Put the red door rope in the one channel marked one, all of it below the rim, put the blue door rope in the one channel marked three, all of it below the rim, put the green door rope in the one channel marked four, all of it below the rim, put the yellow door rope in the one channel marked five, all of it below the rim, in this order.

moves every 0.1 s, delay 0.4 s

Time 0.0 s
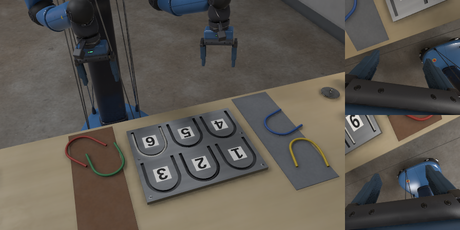C543 R442649448512599488401511493094e383617511 L542649473508599488403510521094e490616540

hold
B501502499
B504508497
B509517494
B513525492
B517532489
B520539487
B524546485
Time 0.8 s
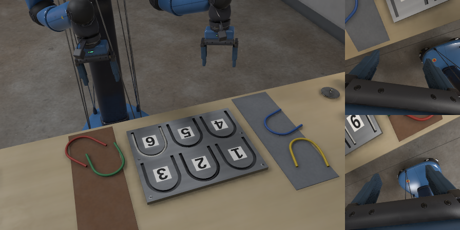C543 R443649448512598488401511494094e385618511 L543648472508599487403511521094e491616539

B526550483
B528553481
B530557480
B532559479
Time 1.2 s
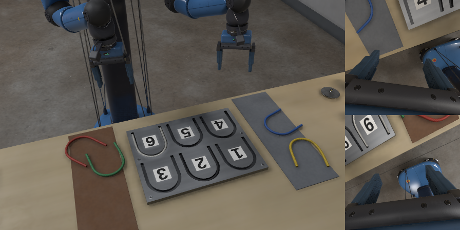C543 R457649445511599487401511497094e399618510 L558649465507599487404510525094e506616535

B532559479
B532559479
B531558480
B529556481
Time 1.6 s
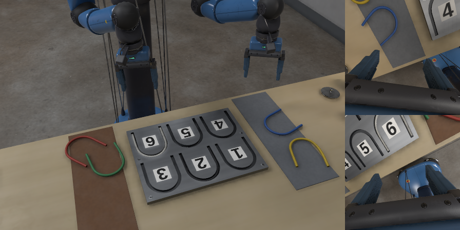C543 R477649439511599487401511503094e422618507 L579649453507599487405511530094e531616526

B527552482
B525547484
B522542486
B518535488
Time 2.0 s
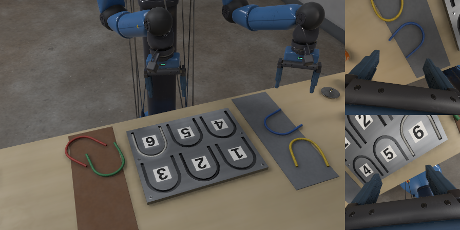C543 R500649430510599486401511510094e449618502 L602649438506599486407510536094e558616514

B514528490
B510520493
B506512495
hold
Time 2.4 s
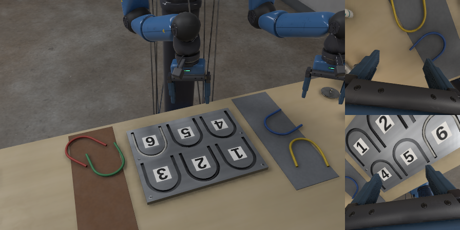C543 R516649423509599486402511514094e470617497 L619649426505599486409510541094e580616503

hold
hold
hold
hold
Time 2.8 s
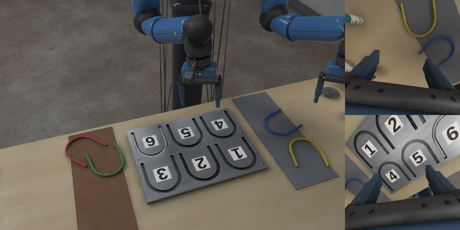C543 R522649420508599485402511516094e479617494 L625649421504599486410510543094e589616498

hold
hold
hold
hold
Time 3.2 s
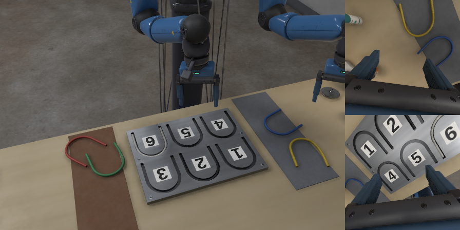C543 R521649420509599485402511516094e479617494 L624649421505599486410511543094e589616498

R496500500500505499460 L493498500498501501460
R492500499501512497460 L487497498496502503460
R486499497503522495460 L476495496493504505460
R479500496504531492500 L464494495490506507500
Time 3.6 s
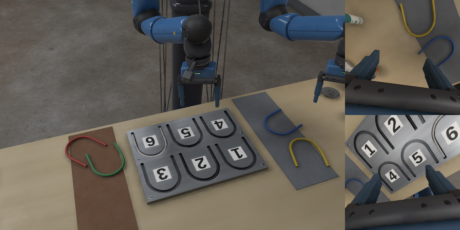C543 R522649420509599485402511516094e479618494 L625649421505599486410510543094e589616498

R473500496504539490460 L454492493487508510500
R469500496504544489463 L447490492484509512460
R469500497505546489500 L444489492484509513460
R470500497506547488500 L444489492484509514460
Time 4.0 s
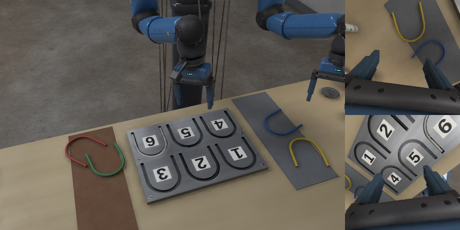C543 R517649419511598486410516541079e478618495 L616647420499598478412509546087e587616501

R471500498506546488500 L445489491484508515463
R471499498506546488500 L446490491485508515500
R472499499506546487500 L451491493487508514500
R472499499506545486500 L459492494489506512500
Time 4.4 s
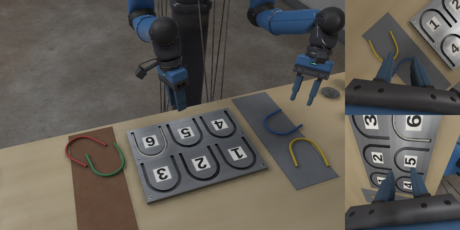C543 R504649418518597483460523589034e474618500 L593643416478588458417506556029e582618511

R472499499507545486500 L471494496492504508500
R472499500507545485500 L483497498495503505500
R473499500507546484500 L493499498
R474498500508545484500
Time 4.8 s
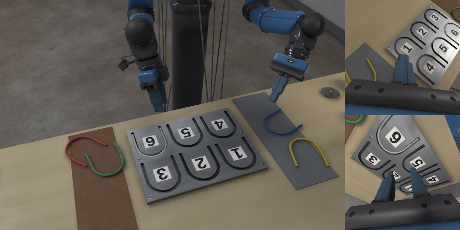C543 R491649417523595477532515594034e472618505 L571639413455571445423501564000e579618519

R474497500508544484500 L500500500500500501500
R473497500507545483500
R473497500507545481500
R473496500507544481500
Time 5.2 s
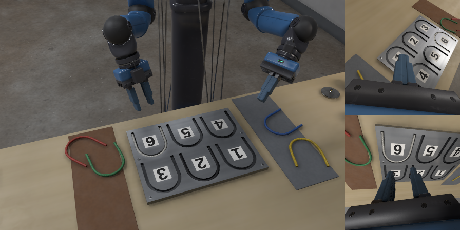C543 R478648417528591469586491551034e473618510 L564638412449565443426501567000e579618522

R473496500507543480500
R472496500506543479500
R472496500506543479500
R472496500506542478500
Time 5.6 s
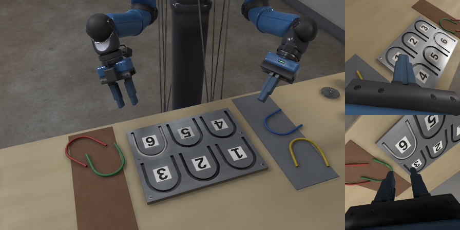C543 R466647417528587460591463484034e475618513 L564638412449564443426500567000e579618522

R471495501505542477500
R470494501504542476500
R470494502504541475500
R470494502503540475500
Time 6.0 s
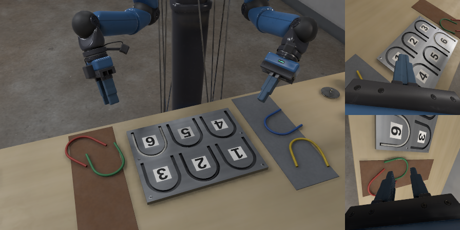C543 R454645417526582450546444431034e477618513 L564638412449564443426500567000e579618522

R469494503502540474500
R469494504501540473500
R468494505500539472500
R468495505499538472500
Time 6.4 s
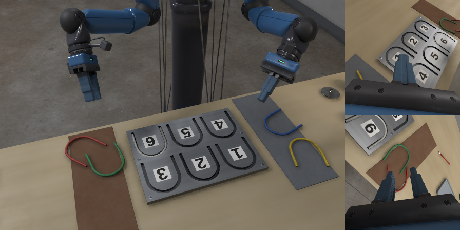C543 R441642418521577440474445421034e478618512 L564638412449564443426500567000e579618522

R471495506498534474500
R476496506497529477500
R483497504498521484500
R490498503499512491500
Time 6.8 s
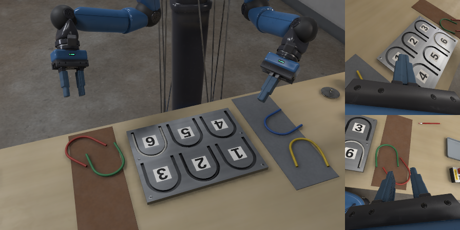C543 R426640420513570430416470455034e478618511 L564638412449564443426500567000e579618522

R495499502499506496500
R499500500
hold
hold
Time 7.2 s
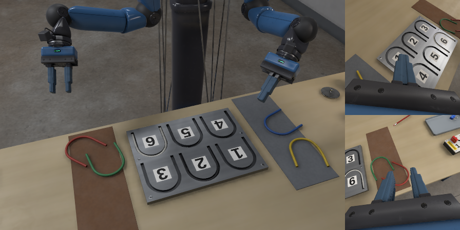C543 R417638422505565424400498492034e479618510 L564638412449564443426500567000e579618522

hold
R500503500e499504500 L500503500e500504500
R500510500e499510500 L500510500e500510500
R500517500e500517500 L500517500e500517500
R500522500e500520500 L500522500e500520501
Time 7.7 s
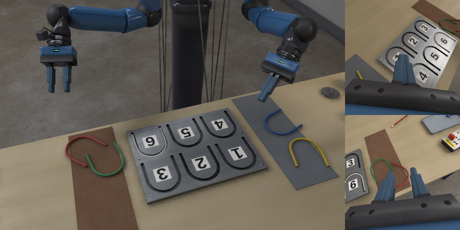C543 R416638422504564423400500495034e479618510 L564638412449564443426500567000e579618522

R500525500e501520500 L500524500e500520501
R500522500e500520500 L500522500e500520501
R500520501e500520500 L500521500e500520501
R500520501e500520500 L500520501e500520500
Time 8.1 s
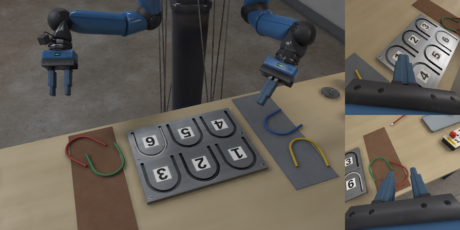C543 R416643422504564423400500495034e479622510 L564642412449564443426500567000e579622522

R500520500e500520500 L500519501e500520500
R500519500e499520500 L500519500e500520500
R500519500e499520500 L500520500e500520500
R500519500e499520500 L500519500e500520500
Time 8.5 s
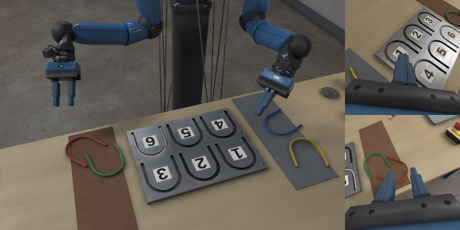C543 R416653422504564423400500495034e479631510 L564653412449564443426500567000e579632522

R500519500e499520500 L500519500e500520500
R500518500e499520500 L500518500e500520500
R500515500e499520499 L500515500e500520499
R500509500e499516499 L500509500e500516499
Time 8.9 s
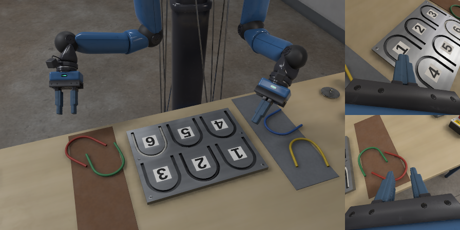C543 R416662422504564423400500495034e480640510 L564662412449564443426500567000e579641522

hold
hold
hold
hold
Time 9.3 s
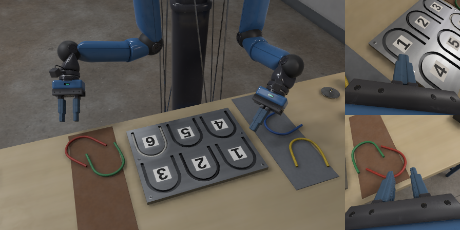C543 R416670422504564423400500495034e479649510 L564670412449564443426500567000e579649522

R501506490
R501512479
R501519473
R501522474501500499500
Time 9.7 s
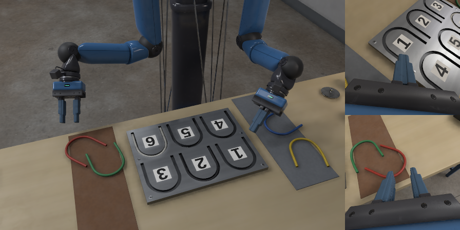C543 R416671422504564423400500495034e479651510 L564670412449564443426500567000e579651522

R501518484
R500511494
R500505500
R500501501
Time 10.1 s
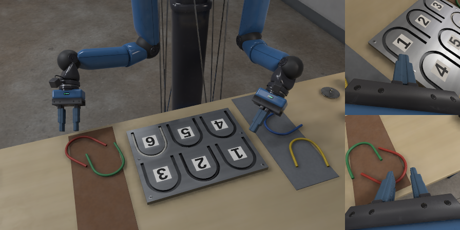C543 R417676414504564423400500495034e476651508 L564670412449564443426500567000e579651522

hold
hold
R500500500500500500466
hold
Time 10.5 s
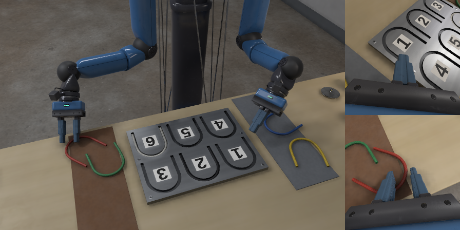C543 R417681410504565424400501495034e474651507 L564670412449564443426500567000e579651522

hold
hold
hold
hold
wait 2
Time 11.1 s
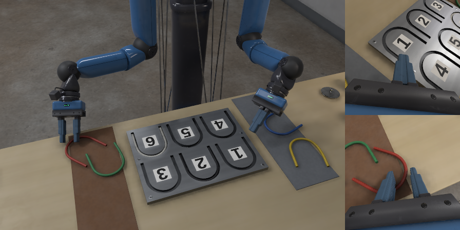C543 R417681410504565424400501495028e474651507 L564670412449564443426500567000e579651522

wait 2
R500496499500499500500
R501491499500497500500
R503482498500495500500
R505473497500493500500
R509464495500490500500
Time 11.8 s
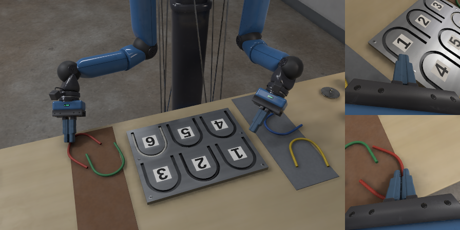C543 R417681410504565424400501495006e474651507 L564670412449564443426500567000e579651522

R512458494500487500500
R517454492500485500500
R521454491500483500500
R528459491500482499500
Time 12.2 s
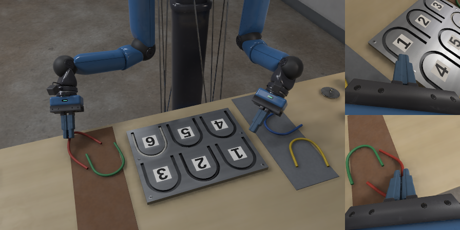C543 R418674409510565424401501488006e472651505 L564670412449564443426500567000e579651522

R535467492500482499500
R542476495499481500500
R547484499499481500500 L501500500
R552492501500481499500
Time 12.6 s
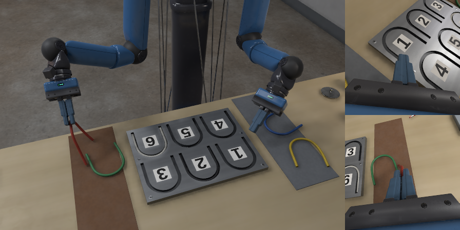C543 R425654406525565428406500467006e463650497 L564670412449564443426500567000e579651522

R555498503500481499500
R556500504500481499500
R556500505500481499500
R556501505500480500500
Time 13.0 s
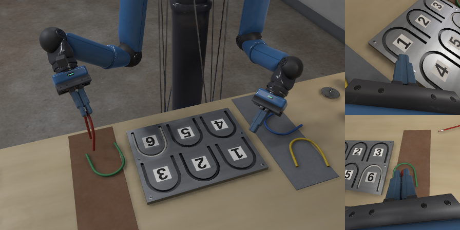C543 R443643404544565438419500442006e460649491 L564670412449564443426500567000e579651522

R556501505500480500500
R556501504500481499500
R556501505500481499500
R556501505500481499500
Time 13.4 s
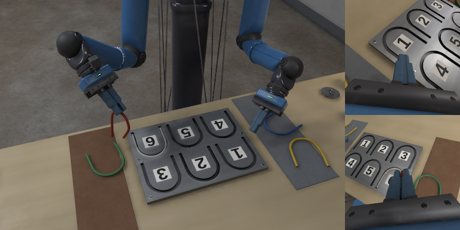C543 R468643405561564453439500421006e464650490 L564670412449564443426500567000e579651522

R556501504500481499500
R556501504500481499500
R556501505500482500500
R555501505500482500500
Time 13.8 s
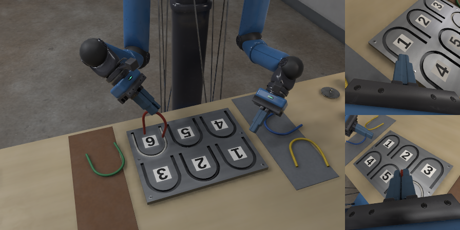C543 R492643407572565473465500406006e468649487 L564670412449564443426500567000e579651522

R554500504500482499500
R552500504500482499500
R548501504499484500500
R540501503499487500500
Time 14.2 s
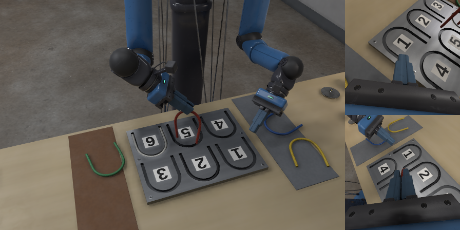C543 R517644409576564495493501400006e472648480 L564670412449564443426500567000e579651522

R531500502500490499500
R520500502500493499500
R512501501500496500500
R507504496
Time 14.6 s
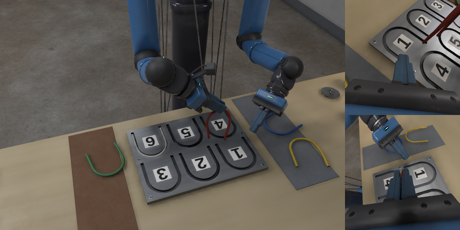C543 R540644411575564515520500402006e480644471 L564670412449564443426500567000e579651522

R504508490
R506513480
R510516470
R511518466
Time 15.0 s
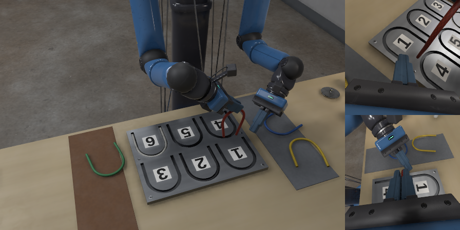C543 R550644412573564524531500405006e485641466 L564670412449564443426500567000e579651522

R511520466
R510525469
R509529472
R507533478
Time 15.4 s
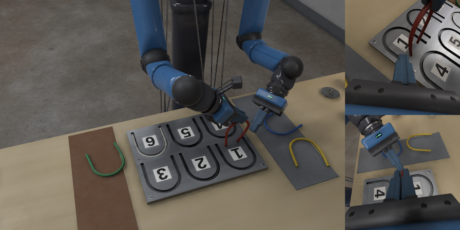C543 R553650403573564525532501405006e487638461 L564670412449564443426500567000e579651522

R505535483
R503534490
R501528495
R500518498
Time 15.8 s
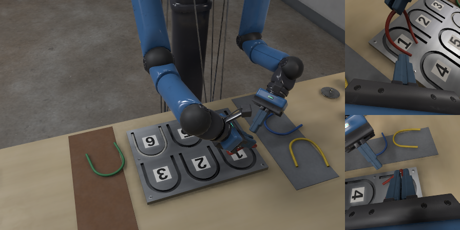C543 R558661389573564525532501405006e490631451 L564670412449564443426500567000e579651522

R500509500
R500503500
hold
hold
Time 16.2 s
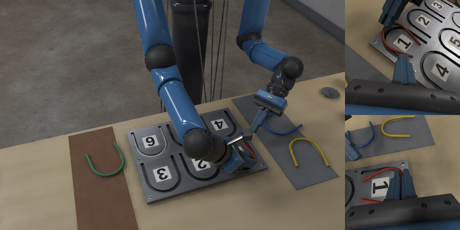C543 R559675384573564525531501405006e492626445 L564670412449564443426500567000e579651522

L492502496
L483503490
L475504485
L470506483
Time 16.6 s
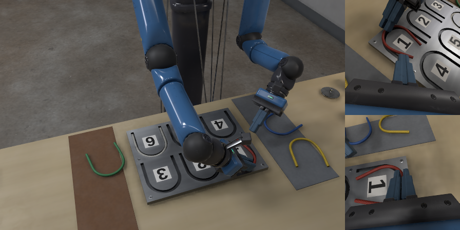C543 R559678384573564524531500405006e492625445 L564670412449564443426500567000e579651522

L471510484
L476511487
L485511493
L492508497
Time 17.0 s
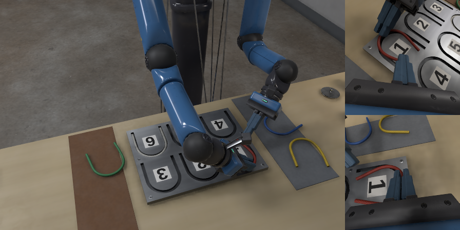C543 R560678384573564524531500405006e492625445 L557672408449564443426500567000e579651519

L490504499
L485501499
L482501499
L484500500
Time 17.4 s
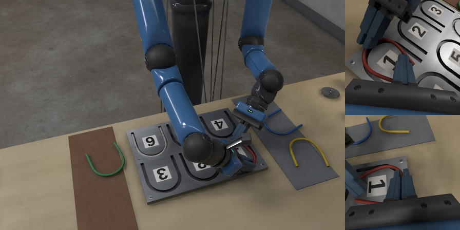C543 R559678384573564524531500405006e492625445 L547676402449564443426500567000e579651515

L498500502
L514500504
L526500506
L531499507
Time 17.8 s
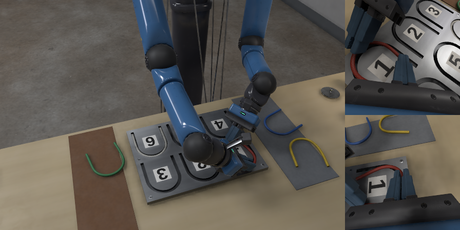C543 R559678384573564524531500405006e492625445 L541678401449564443426500567000e579651514

L532499509
L530499513
R499500501 L526494514
R499501502 L523488513
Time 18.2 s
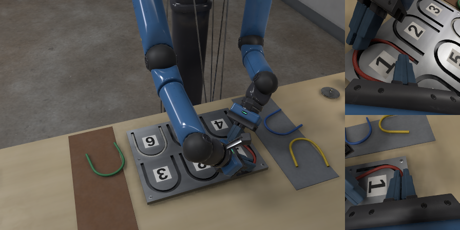C543 R559678384573564524531500405006e492625445 L544678403449564443426500567000e579651516

R498501503 L517485511
R498501503 L511484508
L506490504
hold
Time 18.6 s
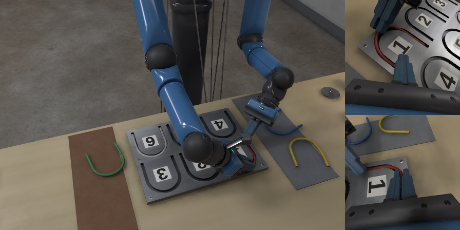C543 R559678384573564524531500405006e492625445 L559677408449564443426500567000e579651520

hold
hold
R500499500500500500520
hold
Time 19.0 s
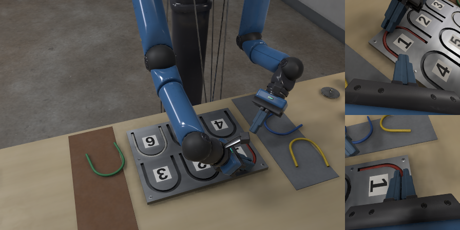C543 R559678385573564524531500405006e492627446 L564671412449564443426500567000e579651522

hold
hold
hold
hold
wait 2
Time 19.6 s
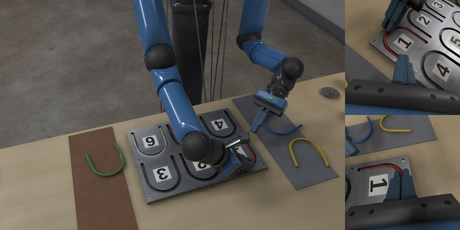C543 R559678385573564524531500405006e492626446 L564671412449564443426500567000e579651521

R498493500 L503499504500497500534
R495486499 L507499508500493500500
R493481498 L512500514500489500500
R493480499 L516500519500485500500
R496487500 L519500523500483500500
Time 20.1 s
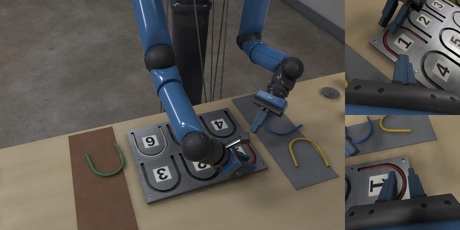C543 R559678385573564524531500405026e492626446 L564671412449564443426500567000e579651521

R499496500 L521500524500482500500
L522500524500481499500
L521500523500481499500
L520500522500482500500
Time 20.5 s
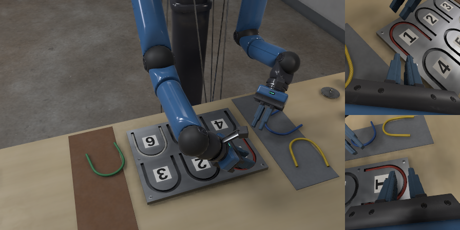C543 R556671384573564524531500405026e490628447 L570671417459564435416500554020e576650531

L519501521500484500500
L514500516500488500500
L508499510500492500500
L504500504
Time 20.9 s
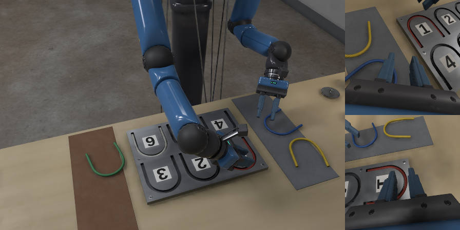C543 R556670384573564524531500405026e490628447 L579671428479564427404500528034e572646547

L501501501
hold
hold
L498505490
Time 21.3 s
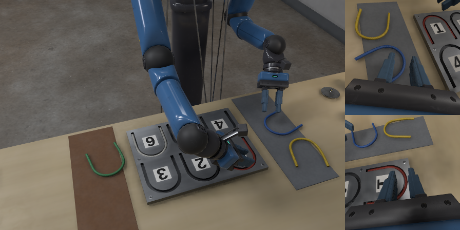C543 R556670384573564524531500405026e490627447 L585671435493564424400500509034e569642557

L497511479
L497518473
L497522474
L498518484
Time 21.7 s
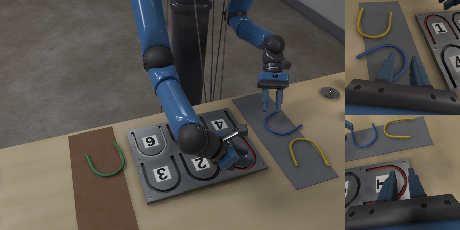C543 R556670384573564524531500405026e490628447 L586671435493564424400500509034e569642557

L499511495
hold
hold
hold
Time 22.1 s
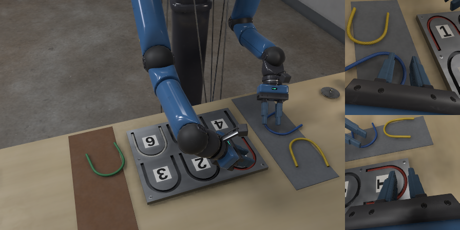C543 R556670384573564524531500405026e490628447 L584679425493565424400500509034e574646548

hold
L500501500500499500466
hold
hold
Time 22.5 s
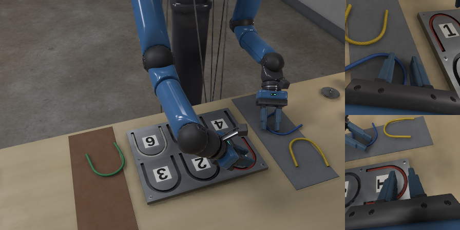C543 R556670385573564524531500405026e490628447 L584681423493564424400500509034e575646547

hold
hold
hold
hold
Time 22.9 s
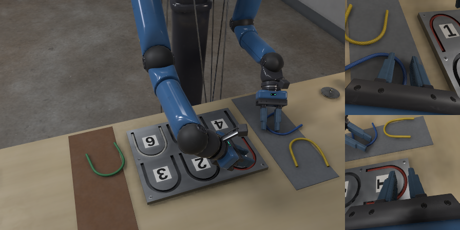C543 R556670384573564524531500405026e490628447 L584681423494564423400500508034e575646547

hold
hold
hold
R492500500500501500474 L500497500500502500500
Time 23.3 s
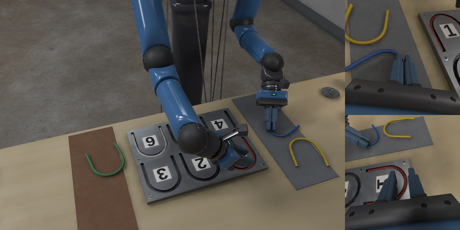C543 R556670384573564524531500405026e490628447 L584681424494564424400500508006e575646547

R482500499500503500500 L500491500500503500500
R468500499500506500500 L501482501500504500500
R456500499500508500500 L503474503500507500500
R448500500500510500500 L506465505500510500500
R446500499500510500500 L508459507500512500500
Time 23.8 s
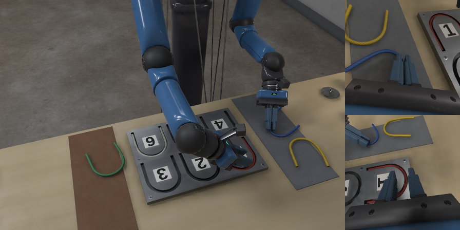C543 R553670384573564523530500405026e489628447 L584680424493564424400500510006e574646547

R446501499500510500500 L511456508500514500500
R446501499500510500500 L511455508500515500500
R446502498501510500500 L506459507500516500500
R446501498501510500500 L497467504501516500500
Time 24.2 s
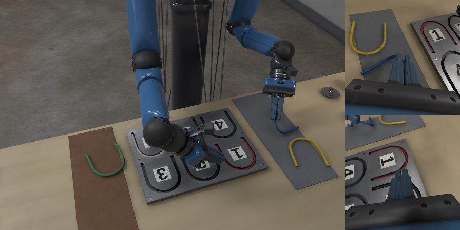C543 R533670384576564513517500401000e480635455 L586668425483564425402500522006e571647544

R445501499500510500500 L485475498501515500500
R446501499500510500500 L474483493500513500500
R447501499500510500500 L463490487500512500500
R450500498500509500500 L455496483500511500500
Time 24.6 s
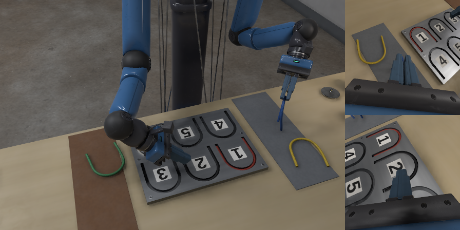C543 R509670383577564501501500400000e470640462 L589649429467564431410500543006e572650531

R463500499500507501500 L451500481500510501500
R477501499500504501500 L450501480500510501500
R489501500500502500500 L450501480500510501500
L450501481499510501500
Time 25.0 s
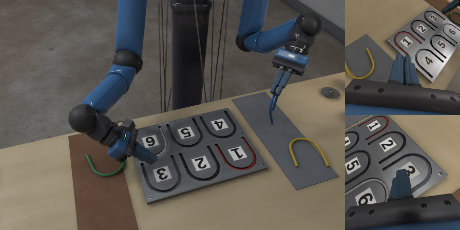C543 R485670383576564489485500401000e462642466 L576643425455565439420500560006e578651521

L450501481499510500500
L449500480500510500500
L450501480500509500500
L450501480500509501500
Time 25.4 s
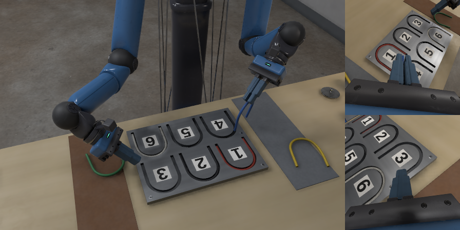C543 R476671383576564484480500402000e458641467 L554643416445565447430500572006e580651514

L450501481500510501500
R500499500 L450501481500510500500
L450501480500509500500
L451501480500509501500
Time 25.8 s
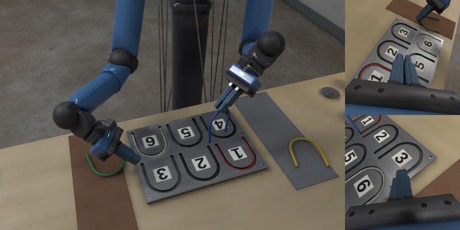C543 R476671383575564484480500402000e459641467 L531644408438565456442500581006e578650501

L454501482499509501500
R500500500 L458500483499508500500
L465500486500507500500
L473500489500505500500
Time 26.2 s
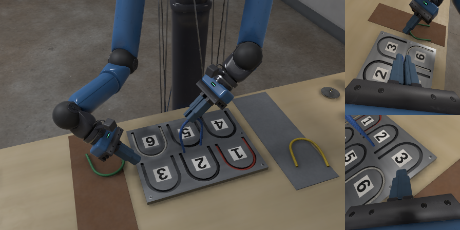C543 R476671383575564484480500402000e458641467 L509644399432565466455500589006e571646488

L482500492500503500500
L490501494
L497505494499501500500
L502509491
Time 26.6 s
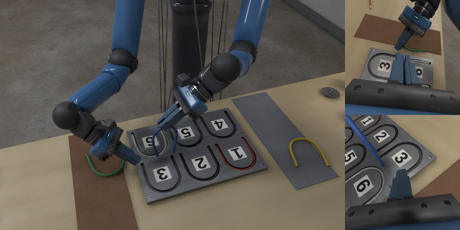C543 R476671383575564484480500402000e458641467 L491645392428565475466500594006e563639476

L507512480
L511515470
L512517466
L512521466
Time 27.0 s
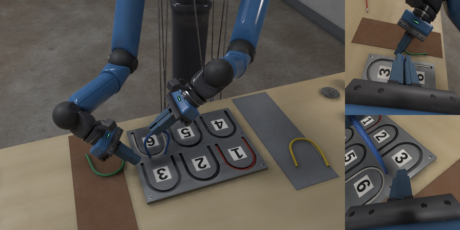C543 R476671383575564484480500402000e458641467 L487647389428565476469500595006e560637472

L511525469
L510528473500499500500
L508532479
L507535484
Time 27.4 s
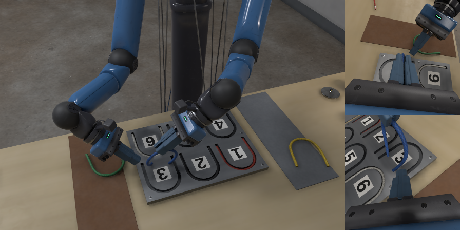C543 R476671383575564484480500402000e458641467 L492654376427565476469500595006e561632465

L504534490
L502528496
L501518499
L500509500
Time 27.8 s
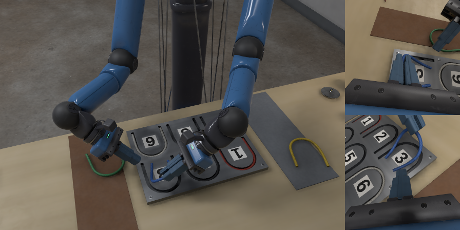C543 R476671383575564484480500402000e458641467 L496667365427564476469500595006e561625456

hold
hold
hold
R510501502
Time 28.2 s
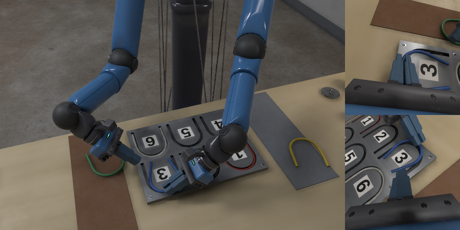C543 R476671382575564484480500402000e458641467 L496678363427564476468500595006e561620452

R521503503
R531504505
R537505506
R536508507
R531510506
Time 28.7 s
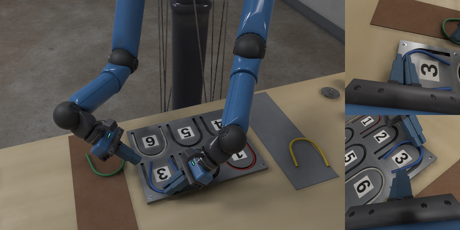C543 R478671383575564484480500402000e459642467 L496678363428565476468500595006e560620452

R520510504500500500500 L500500500
R509509502
R507505504
R509502507
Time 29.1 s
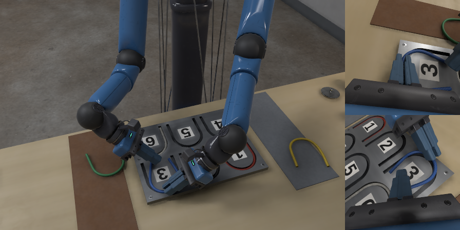C543 R492674385575564485480500402000e465645472 L496678363427564476468500595006e560620452

R511500509
R510500508
R499500502
R485500494
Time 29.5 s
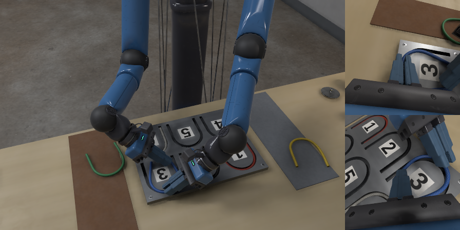C543 R499678387575564485480500402000e467646475 L496678363428565476468500595006e560620452

R476500488
R471500487
R469499489
R468498493
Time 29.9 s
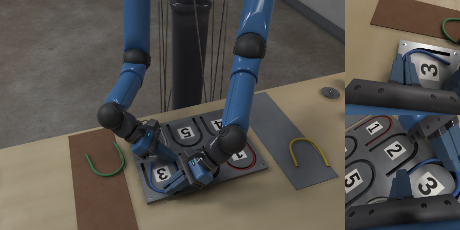C543 R502678389575564484480500402000e468647477 L496678363427564476468500595006e560620452

R470494495 L501500502
R473488497 L501500504
R479484498 L501501504
R486484500 L501501503
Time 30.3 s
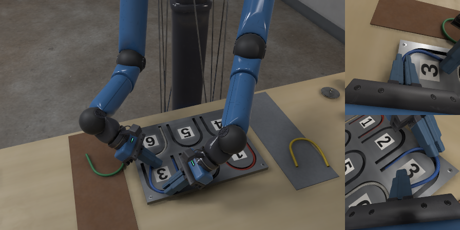C543 R489678384576564485480500402000e464644471 L496678363428565476468500595006e560620452

R493490500
hold
hold
hold
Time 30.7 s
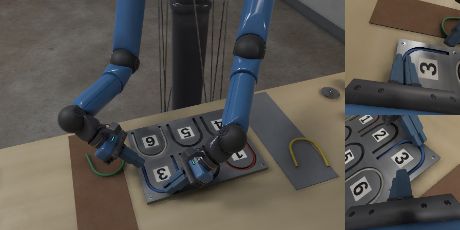C543 R478673383575564484480500402000e459642467 L497679364428565476468500595006e561622453

hold
L501501501500500500520
hold
hold
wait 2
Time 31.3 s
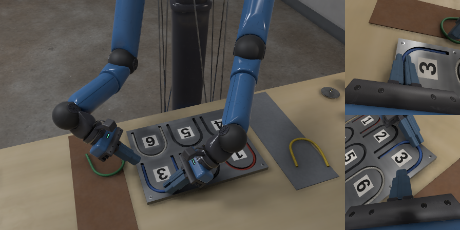C543 R476671383575564485480500402000e458641467 L497679364427564476468500595006e561622453

hold
hold
hold
R494496501500501499500 L500495503501500499508
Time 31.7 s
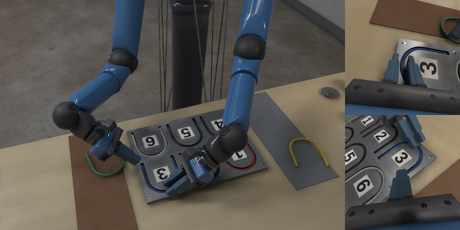C543 R476671383575564485480500402000e458641467 L497679364427564475468500595025e561622454

R487491502500502498500 L500489505
R476485503499504497500 L494482509500497500500
R466479504499506497500 L485481515500494500500
R460476506499507496500 L473486520499492500500
R457475506499508495500 L464494523499490501500
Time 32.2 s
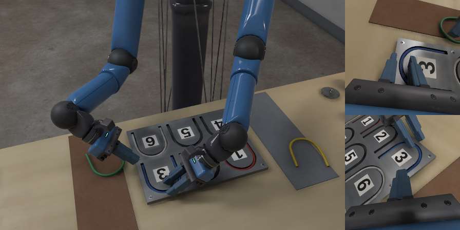C543 R474670383576563484479501402000e458641467 L497677365428565476468500595026e561623454

R456474505498508495500 L460499525500489500500
R457474505498507495500 L459500525500489500500
R460476505498507495500 L461501524500489501500
R463478504498507496500 L465501522500490501500
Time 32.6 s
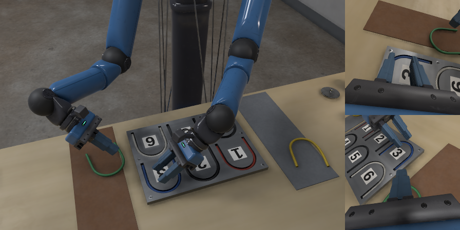C543 R459661385577559475469500405000e452641468 L489671372431565468459500591034e560631464

R473483503499505497500 L475500516500493500500
R484490502 L485500510500495500500
R493495501500501499500 L493500504
L498500501
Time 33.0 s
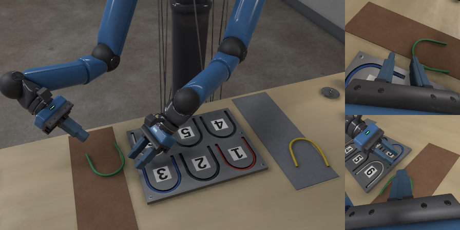C543 R440649387578552465458500409000e444638468 L471671383437564457444500583034e553636474

hold
hold
L492505494
L483511486
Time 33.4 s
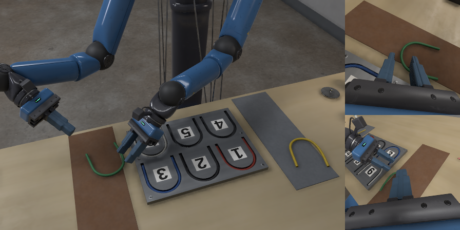C543 R433645388578550461455501411000e439636468 L465671387440564453439500579034e549636478

L478517483
L479522483
L487518489
L496511497
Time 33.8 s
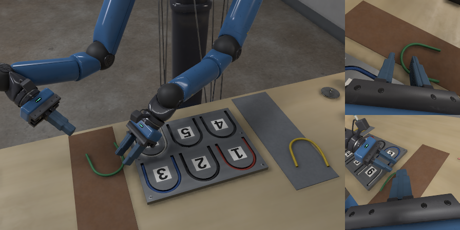C543 R433645388578550461455501411000e439636468 L462673385439564453439500579034e548635476

L500505501
hold
hold
L500502500
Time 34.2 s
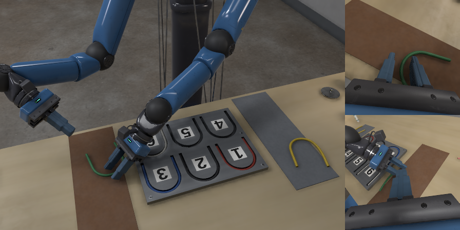C543 R433646388578550461455501411000e439636468 L455681379439565454439500579034e540625468

hold
hold
L500502500500500500466
hold
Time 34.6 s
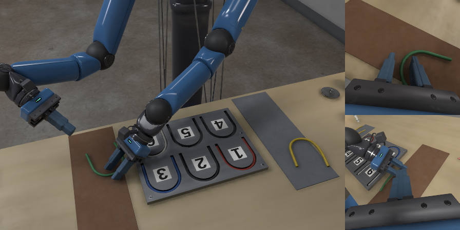C543 R433645388578550461455501411000e439636468 L455681379439564453439500579033e539624467

hold
hold
hold
hold
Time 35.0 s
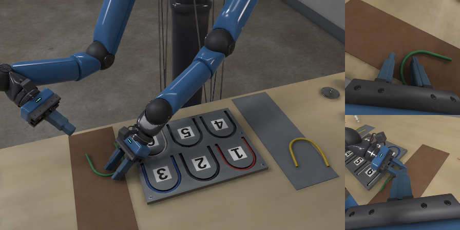C543 R433645388578550461455501411000e439636468 L455681379439564453439500579033e539624467

hold
hold
L500498499500501499500
L500493500500502499500
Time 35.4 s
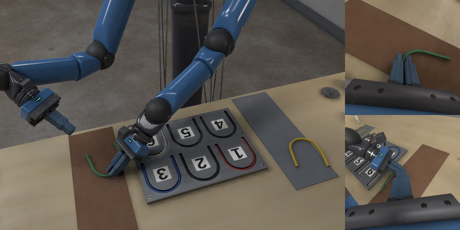C543 R433645388578550461455501411000e439636468 L455681379439564453439500579006e539624467

L498483502500503500500
L497474505500505500500
L495465508500508500500
L494459511500509501500
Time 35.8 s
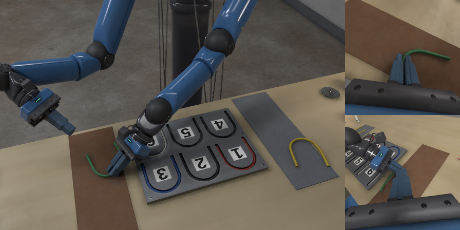C543 R433645388578550461455501411000e439636468 L455681379439565454440500580006e539625467

L492455515500511501500
R501501501 L492455518500512500500
R507502504500499501500 L497459521501511500500
R515504508 L505466524501510500500
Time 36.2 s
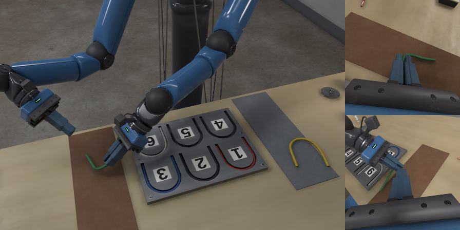C543 R433645388578550461455501411000e439636468 L454668382435564460447500585006e541626468

R529507514500498501500 L515474526500508500500
R541509520501497502500 L525482527500505500500
R547511524501496503500 L534490527500503501500
R548512525501496502500 L542497527
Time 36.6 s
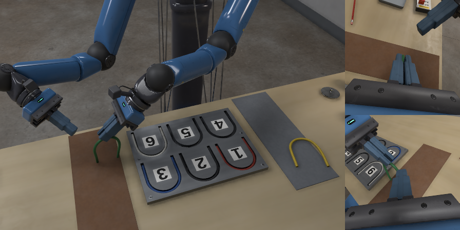C543 R435646389578550462456500410000e440637469 L452650390429565471462500592006e542627469

R548513524501496502500 L545501527501501500500
R548513524501495502500 L546501526
R547513525501495502500 L545501525
R547513525501496502500 L545502526
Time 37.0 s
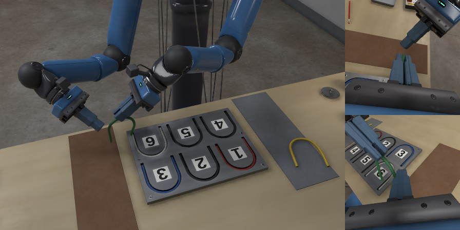C543 R453651398577553466460500408000e451644477 L464643402427564475468501595006e549635475

R548513525501496502500 L546502526
R548513525501496502500 L546502526
R547512524501496502500 L546502526
R547512524501496502500 L546502526
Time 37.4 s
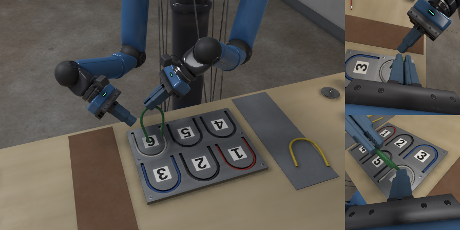C543 R475657409577557472466500406000e464650490 L485643413427564476468500595006e561644487

R547513525501496502500 L546502526
R547513525500496502500 L545502525
R545512523500496502500 L543502524
R542511521501496502500 L539501522
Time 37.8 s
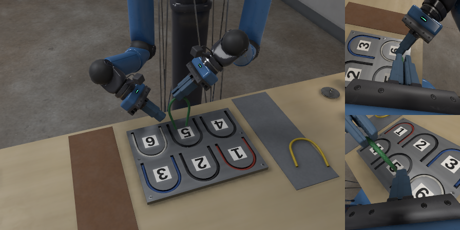C543 R496663419577560477471500404000e472651504 L505644425427564476468500595006e572649500

R531508516501497501500 L532501518
R519505510 L525501514
R509503504 L517501509
R503500501500500500500 L510502504
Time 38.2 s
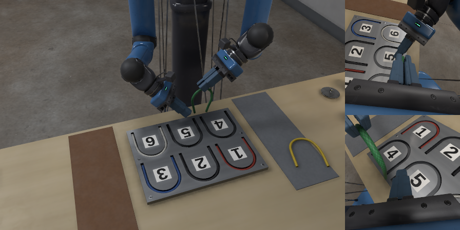C543 R517668430575563483478500403000e473651517 L525644436427564476469500595006e579651514

L506505498
L505509491
R500500499 L507513480
L510515470
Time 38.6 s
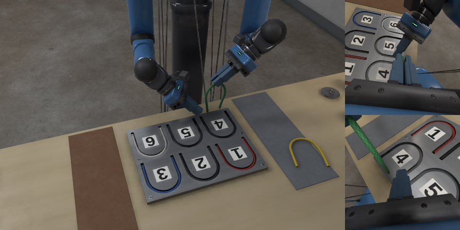C543 R524671434575564484479501402000e471650521 L535645442427564476469500595006e580651522

L512518466
L512521466
L510525468
L509528473
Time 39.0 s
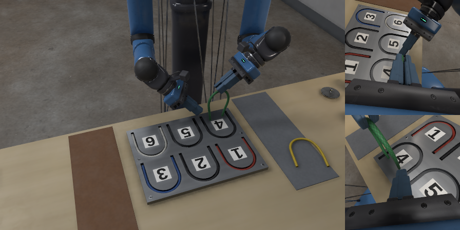C543 R524670434575564484479500402000e471650521 L538649436427564476469500595006e580651520

L508533479
L506535484
L503533490
L502528496
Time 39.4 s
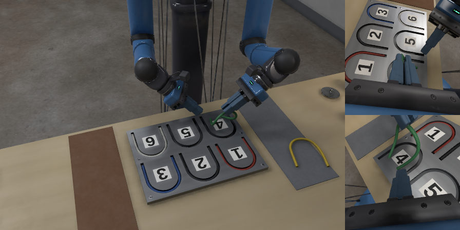C543 R524670434575564484479500402000e471650520 L542660421427564477469499595006e580651510

L501518499
L500509500
hold
hold
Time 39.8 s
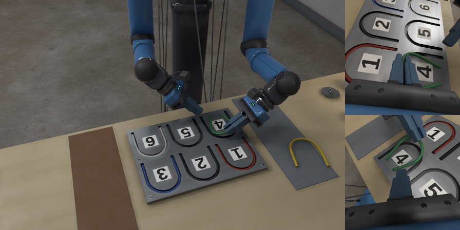C543 R524670434575564484479500402000e471650520 L544674415427564477469499595006e581651507

hold
hold
R512502500
R524505501
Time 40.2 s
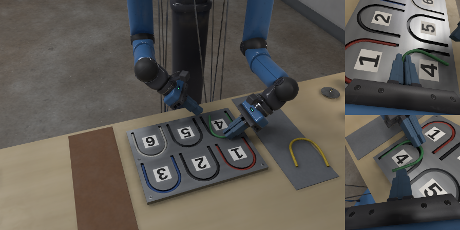C543 R524670434575564484479500402000e471650520 L545678414427564476469500595006e580651507

R532508502
R535511502
R526512501
R511512501
R495507501
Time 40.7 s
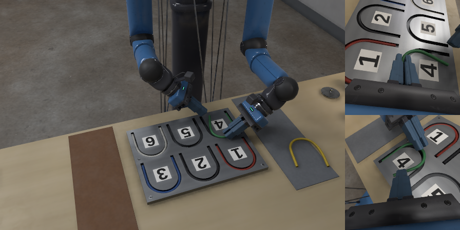C543 R530671434575564484479500402000e470650520 L545678414427564476469500595006e580651507

R484502502
R480501501
R480500500
R484493499
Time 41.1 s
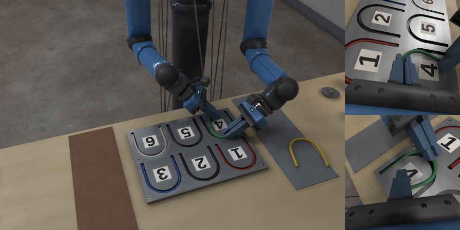C543 R540676434575564485479500402000e468650517 L545678414427564476469500595006e580651507

R487486498
R485484498
R482486499
R487492499
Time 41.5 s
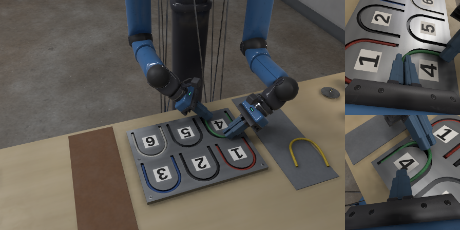C543 R532677435575564484479500402000e469650521 L545678415427564476469500595006e580651507

hold
hold
hold
hold
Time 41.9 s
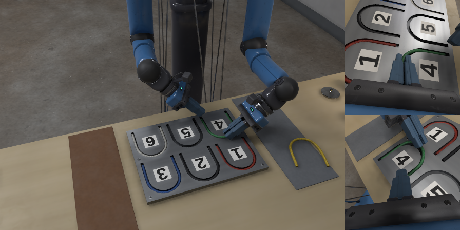C543 R525671434575564484479500402000e470650521 L545678414427564476469500595006e580651507

R500499500 L500500501
L500501501
L499501502
L499501503
L499500503
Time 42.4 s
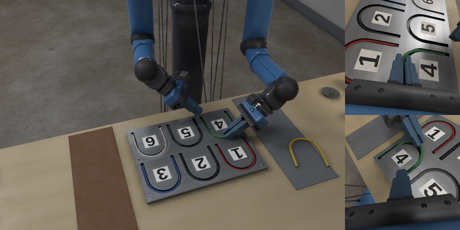C543 R524671434575564484479501402000e471650520 L545678414427564476469500595006e580651507

hold
L500500500
hold
L500500500500500500520
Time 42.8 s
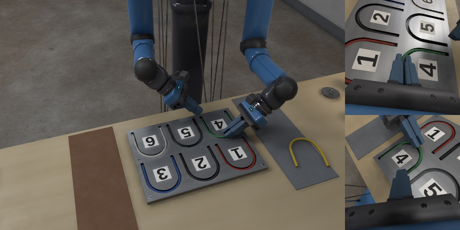C543 R524670434575564484479500402000e471650520 L544679415427564476469500595006e580651508

hold
hold
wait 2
R500500500
hold
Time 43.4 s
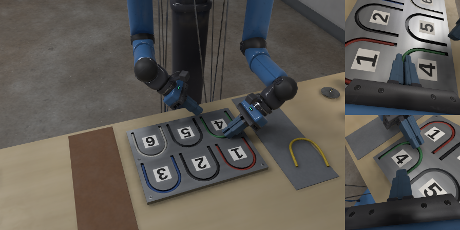C543 R524670434575564484479500402000e471650520 L544679416427564476469500595006e580651509

hold
R493500497 L503494500500500500508
R483500494 L508487501
R469500490 L519482503500498500500
R458500486 L531482504500497500500
R453500485 L542488504500496500500
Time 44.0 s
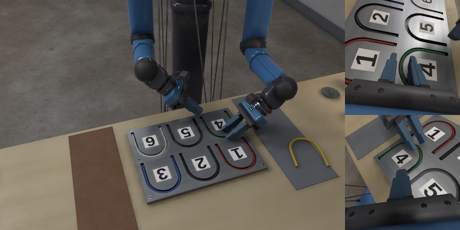C543 R524670434575564484479500402000e471650520 L544679416427564476469500595026e580651509

R454500485 L549494503500494500500
R464501488 L553499503500493500500
R478501492 L553501503500494500500
R490500496 L553501504500494500500
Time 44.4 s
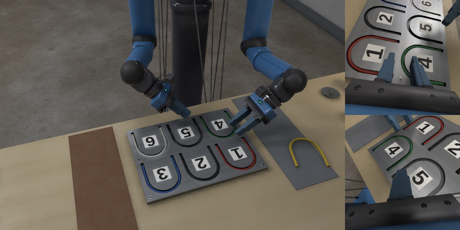C543 R511670430575564484479500402000e473651516 L553672417428564474466500594034e581651509

R497500499 L553501504500494499500
L554501503500494499500
L553501503500493500500
L551500503500494500500
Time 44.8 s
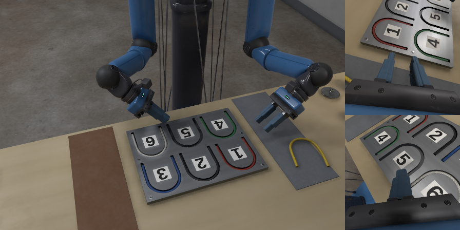C543 R496671424576564484479501402000e473651508 L575670418430564467457500590034e584651508

L547501503500494499500
L535501502500496499500
L522500501501497500500
L510500501
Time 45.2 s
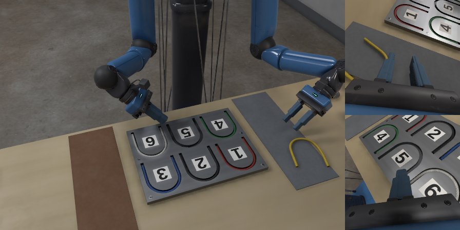C543 R495671424575564484479500402000e473651508 L599671420434564460449500586034e590650505

L503500500500500499500
L500500500
hold
L498501499
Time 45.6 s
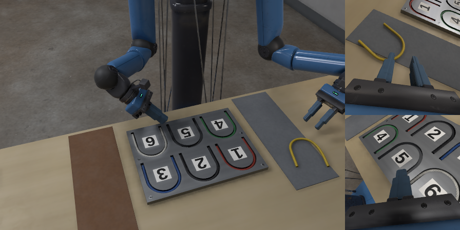C543 R495671424575564484479500402000e473651508 L615671421437564456443500582034e596648501

L491506494
L484512489
L481518486
L481521487
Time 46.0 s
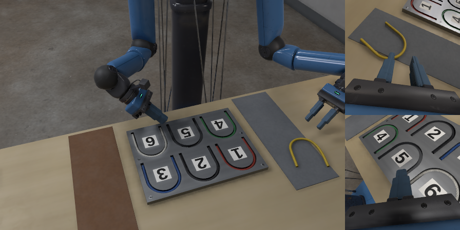C543 R495671424575564484479500402000e473651508 L615671421437565456443500582034e596648501

L488517492
L496511497
hold
hold
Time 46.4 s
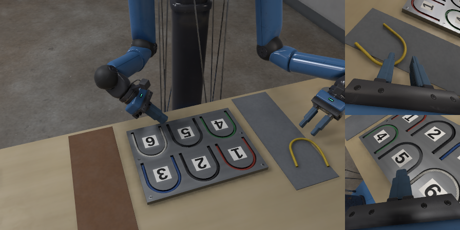C543 R495671424575564484479500402000e473651508 L609676416437564457443500582034e594649501

hold
L500501500500500500466
hold
hold
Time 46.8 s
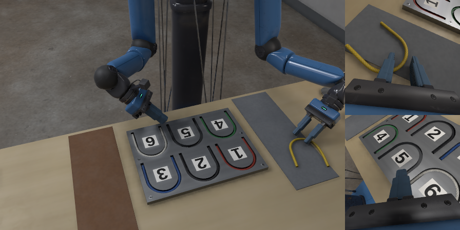C543 R495671424575564484479500402000e473651508 L606681414437564456443500582034e593649502

hold
hold
hold
hold
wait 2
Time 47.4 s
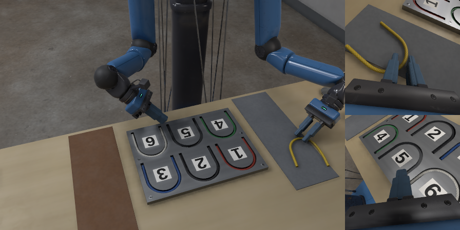C543 R495671424575564484479500402000e473651508 L606681414437564456443500582013e593649502

hold
L500497499
L500491498
L500482496
L500474495
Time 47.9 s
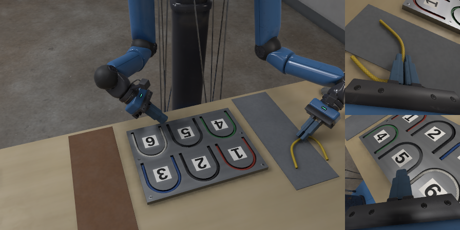C543 R495671424575564484479500402000e473651508 L606681414437564456443500582006e593649502

L500465492
L500458488
L498455484
L496454482
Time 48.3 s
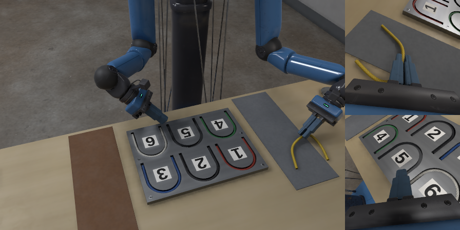C543 R495671424575564484479501402000e473651508 L606676413437564456443500582006e593649501

L490460484
L482467488500502500500
L472475495500503501500
L465483502500503501500
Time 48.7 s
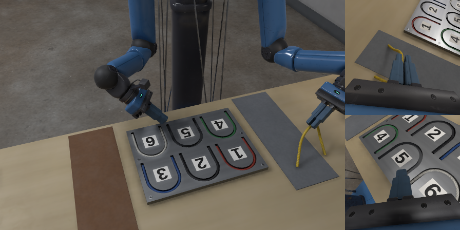C543 R495671424575564484479500402000e473651508 L606657407437565456443500582006e597647495

L457492509500503500500
L451498514500504500500
L449500516499505501500
L449501517500505501500
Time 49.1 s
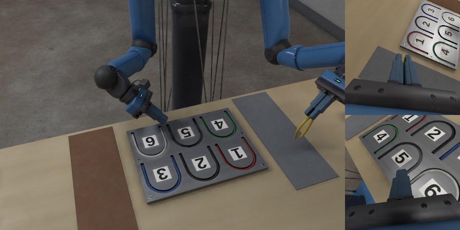C543 R495671424575564484479501402000e473651508 L596644403436565458445500584006e598644488

L449501517500504500500
L449501517500504500500
L449501517500505501500
L449501517500505501500
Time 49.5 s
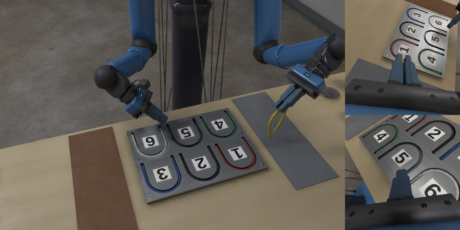C543 R495671424575564484479501402000e473651508 L574643409434565462451500587006e590648494

L449501517500504500500
L449501517500504500500
L449501517500505501500
L449501516500505501500
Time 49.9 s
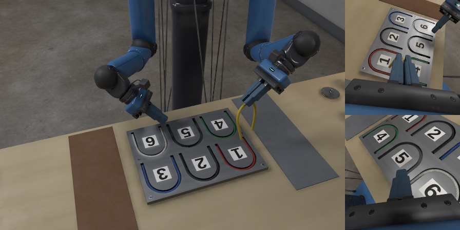C543 R495671424575564484479500402000e473651508 L552644417431565467457500590006e583650502

L452501515500504501500
L456501514500503501500
L463500512500503500500
L471500509500503500500
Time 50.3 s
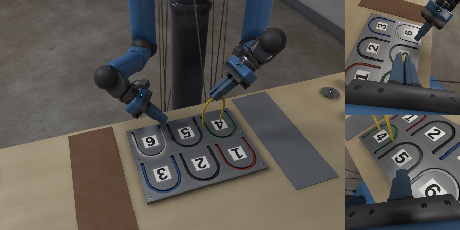C543 R495671424575564484479500402000e473651508 L529644425429565472463500593006e579651507

L481501506
L490501503
L497504497
L502508491
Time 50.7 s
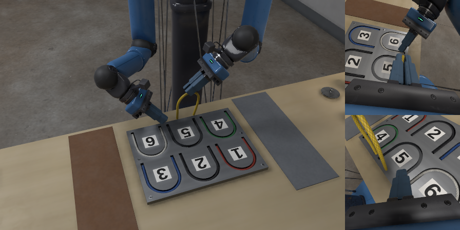C543 R495671424575564484479500402000e473651508 L510645431428565475467500594006e576651508

L507512480
L510515470
L511518466
L512521466
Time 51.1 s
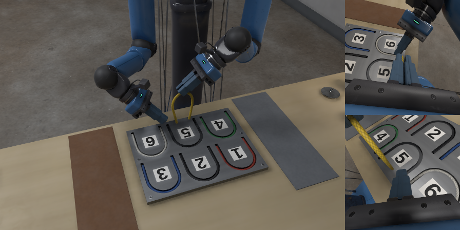C543 R495671424575564484479500402000e473651508 L506646431427565476468500595006e575651508

L511525469499500500500
L510529473
L508533479
L506535484
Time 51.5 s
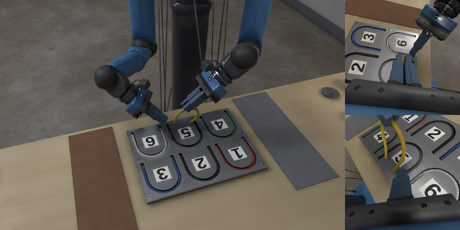C543 R495671424575564484479500402000e473651508 L511654418427564476469499595006e575650502

L503532490
L502527496
L501518499
L500509500
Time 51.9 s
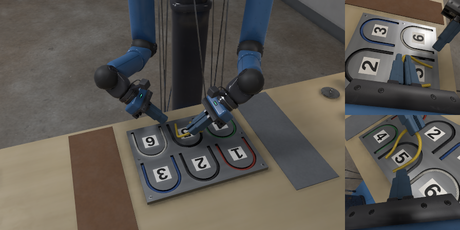C543 R495671424575564484479500402000e473651508 L515668407427564476469500595006e575649497

L500503501
hold
hold
R510501502 L500500500
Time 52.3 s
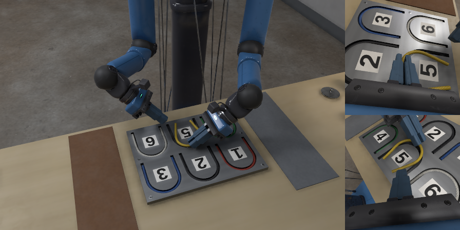C543 R495671424575564484479501402000e473651508 L515678404427564476469500595006e575649496

R520502503
R529504505
R535505505
R535508506
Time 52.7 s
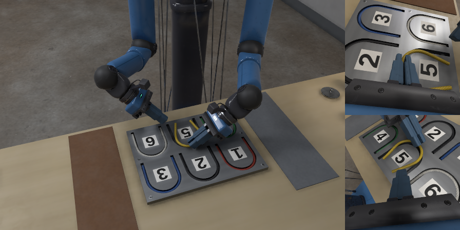C543 R495671424575564484479500402000e473651508 L515678405427564476468500595006e575649497

R529510505
R518511504
R509509502
R508505504
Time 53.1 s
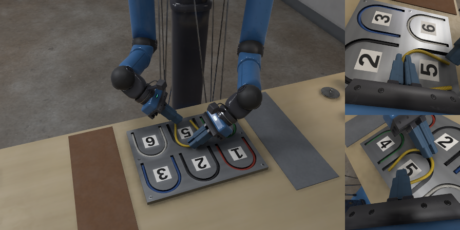C543 R509673426575564485480500402000e473651512 L515678405427564476468500595006e575649497

R511502508
R513500510
R511500509
R499500502
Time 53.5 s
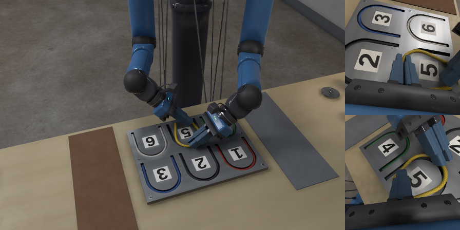C543 R516677428575564484479500402000e473651516 L515678405427564476468500595006e575649497

R486500496
R476500492
R470500490
R468500489
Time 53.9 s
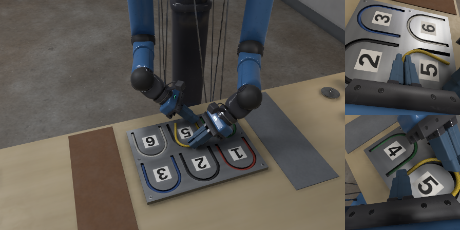C543 R521678431575564484479500402000e472650519 L515678405427564476468500595006e575649497

R469499490
R471493492 L500500501
R474488494 L500501502
R480485496 L500501503
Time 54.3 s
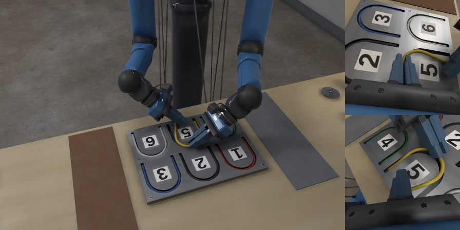C543 R510678427575564484479500402000e473651516 L515678405427564476468500595006e575649497

R487484499 L500501503
R494490500
R498497500 L500500502
hold
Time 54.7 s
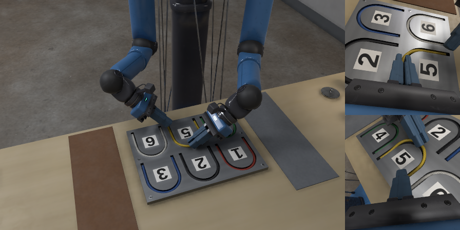C543 R497674424575564484479500402000e474651510 L515679405427564476468500595006e575649497

hold
hold
L500500500500500500520
hold
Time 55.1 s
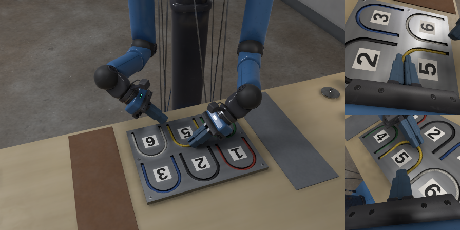C543 R495671424575564484479500402000e473651508 L515679406427564476468500595006e575649498

hold
hold
hold
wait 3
R496495501500502500540 L502494501500500500524
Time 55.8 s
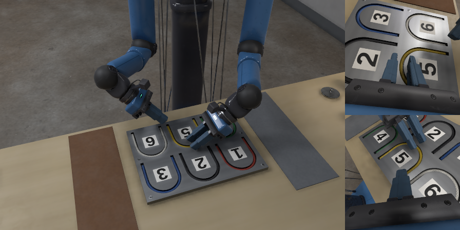C543 R495671424575564484479500402000e473651508 L515679406427564476468500595026e575649498

R490490502500505500540 L505487502500499500500
R482482503500511500540 L511477503500496500500
R475475504500515500540 L517469505500493500500
R472472505500516500530 L520466507500489500500
R473473505500516500500 L522469507500485500500
R479479504500512500500 L522472506500484500500
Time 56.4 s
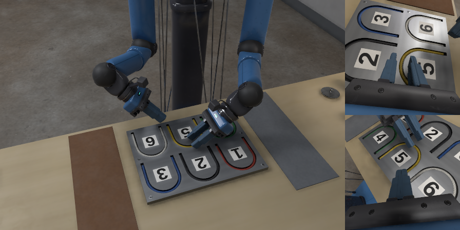C543 R493669424575564482476500403006e473651509 L516676406427564475468500595033e575649498

R487488502500507500500 L520476505500486500500
R494495500 L515484504500490500500
R498499500500501500500 L509490502500494500500
L504495501500497500500
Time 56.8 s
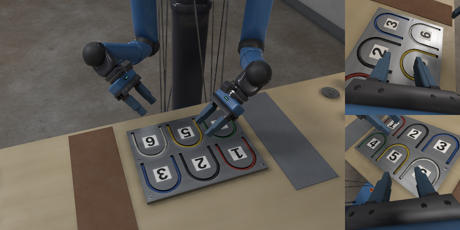C543 R481657426568564464453500412051e476651512 L525662409433564463452500588050e577650505

hold
hold
hold
hold
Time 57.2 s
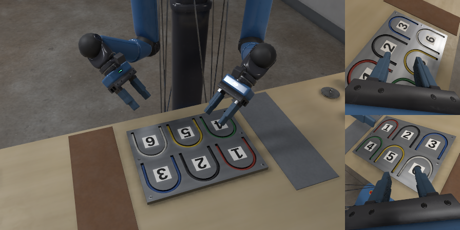C543 R477654427565564460447500415051e476651512 L532654411440564453439500579050e578651510

hold
hold
R500499500
hold
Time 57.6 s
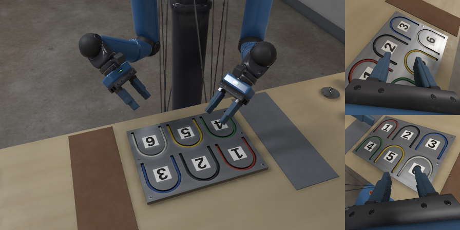C543 R477654427565564460447500415051e476651512 L532654411440564452438500578050e578651510

hold
hold
hold
hold
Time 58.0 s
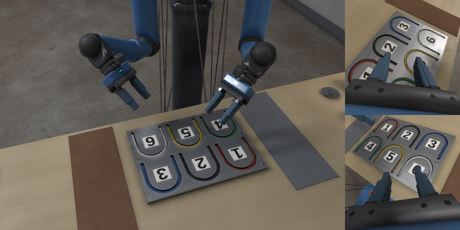C543 R477654427565564460447500415051e476651512 L532654411440564452438500578050e578651510

done
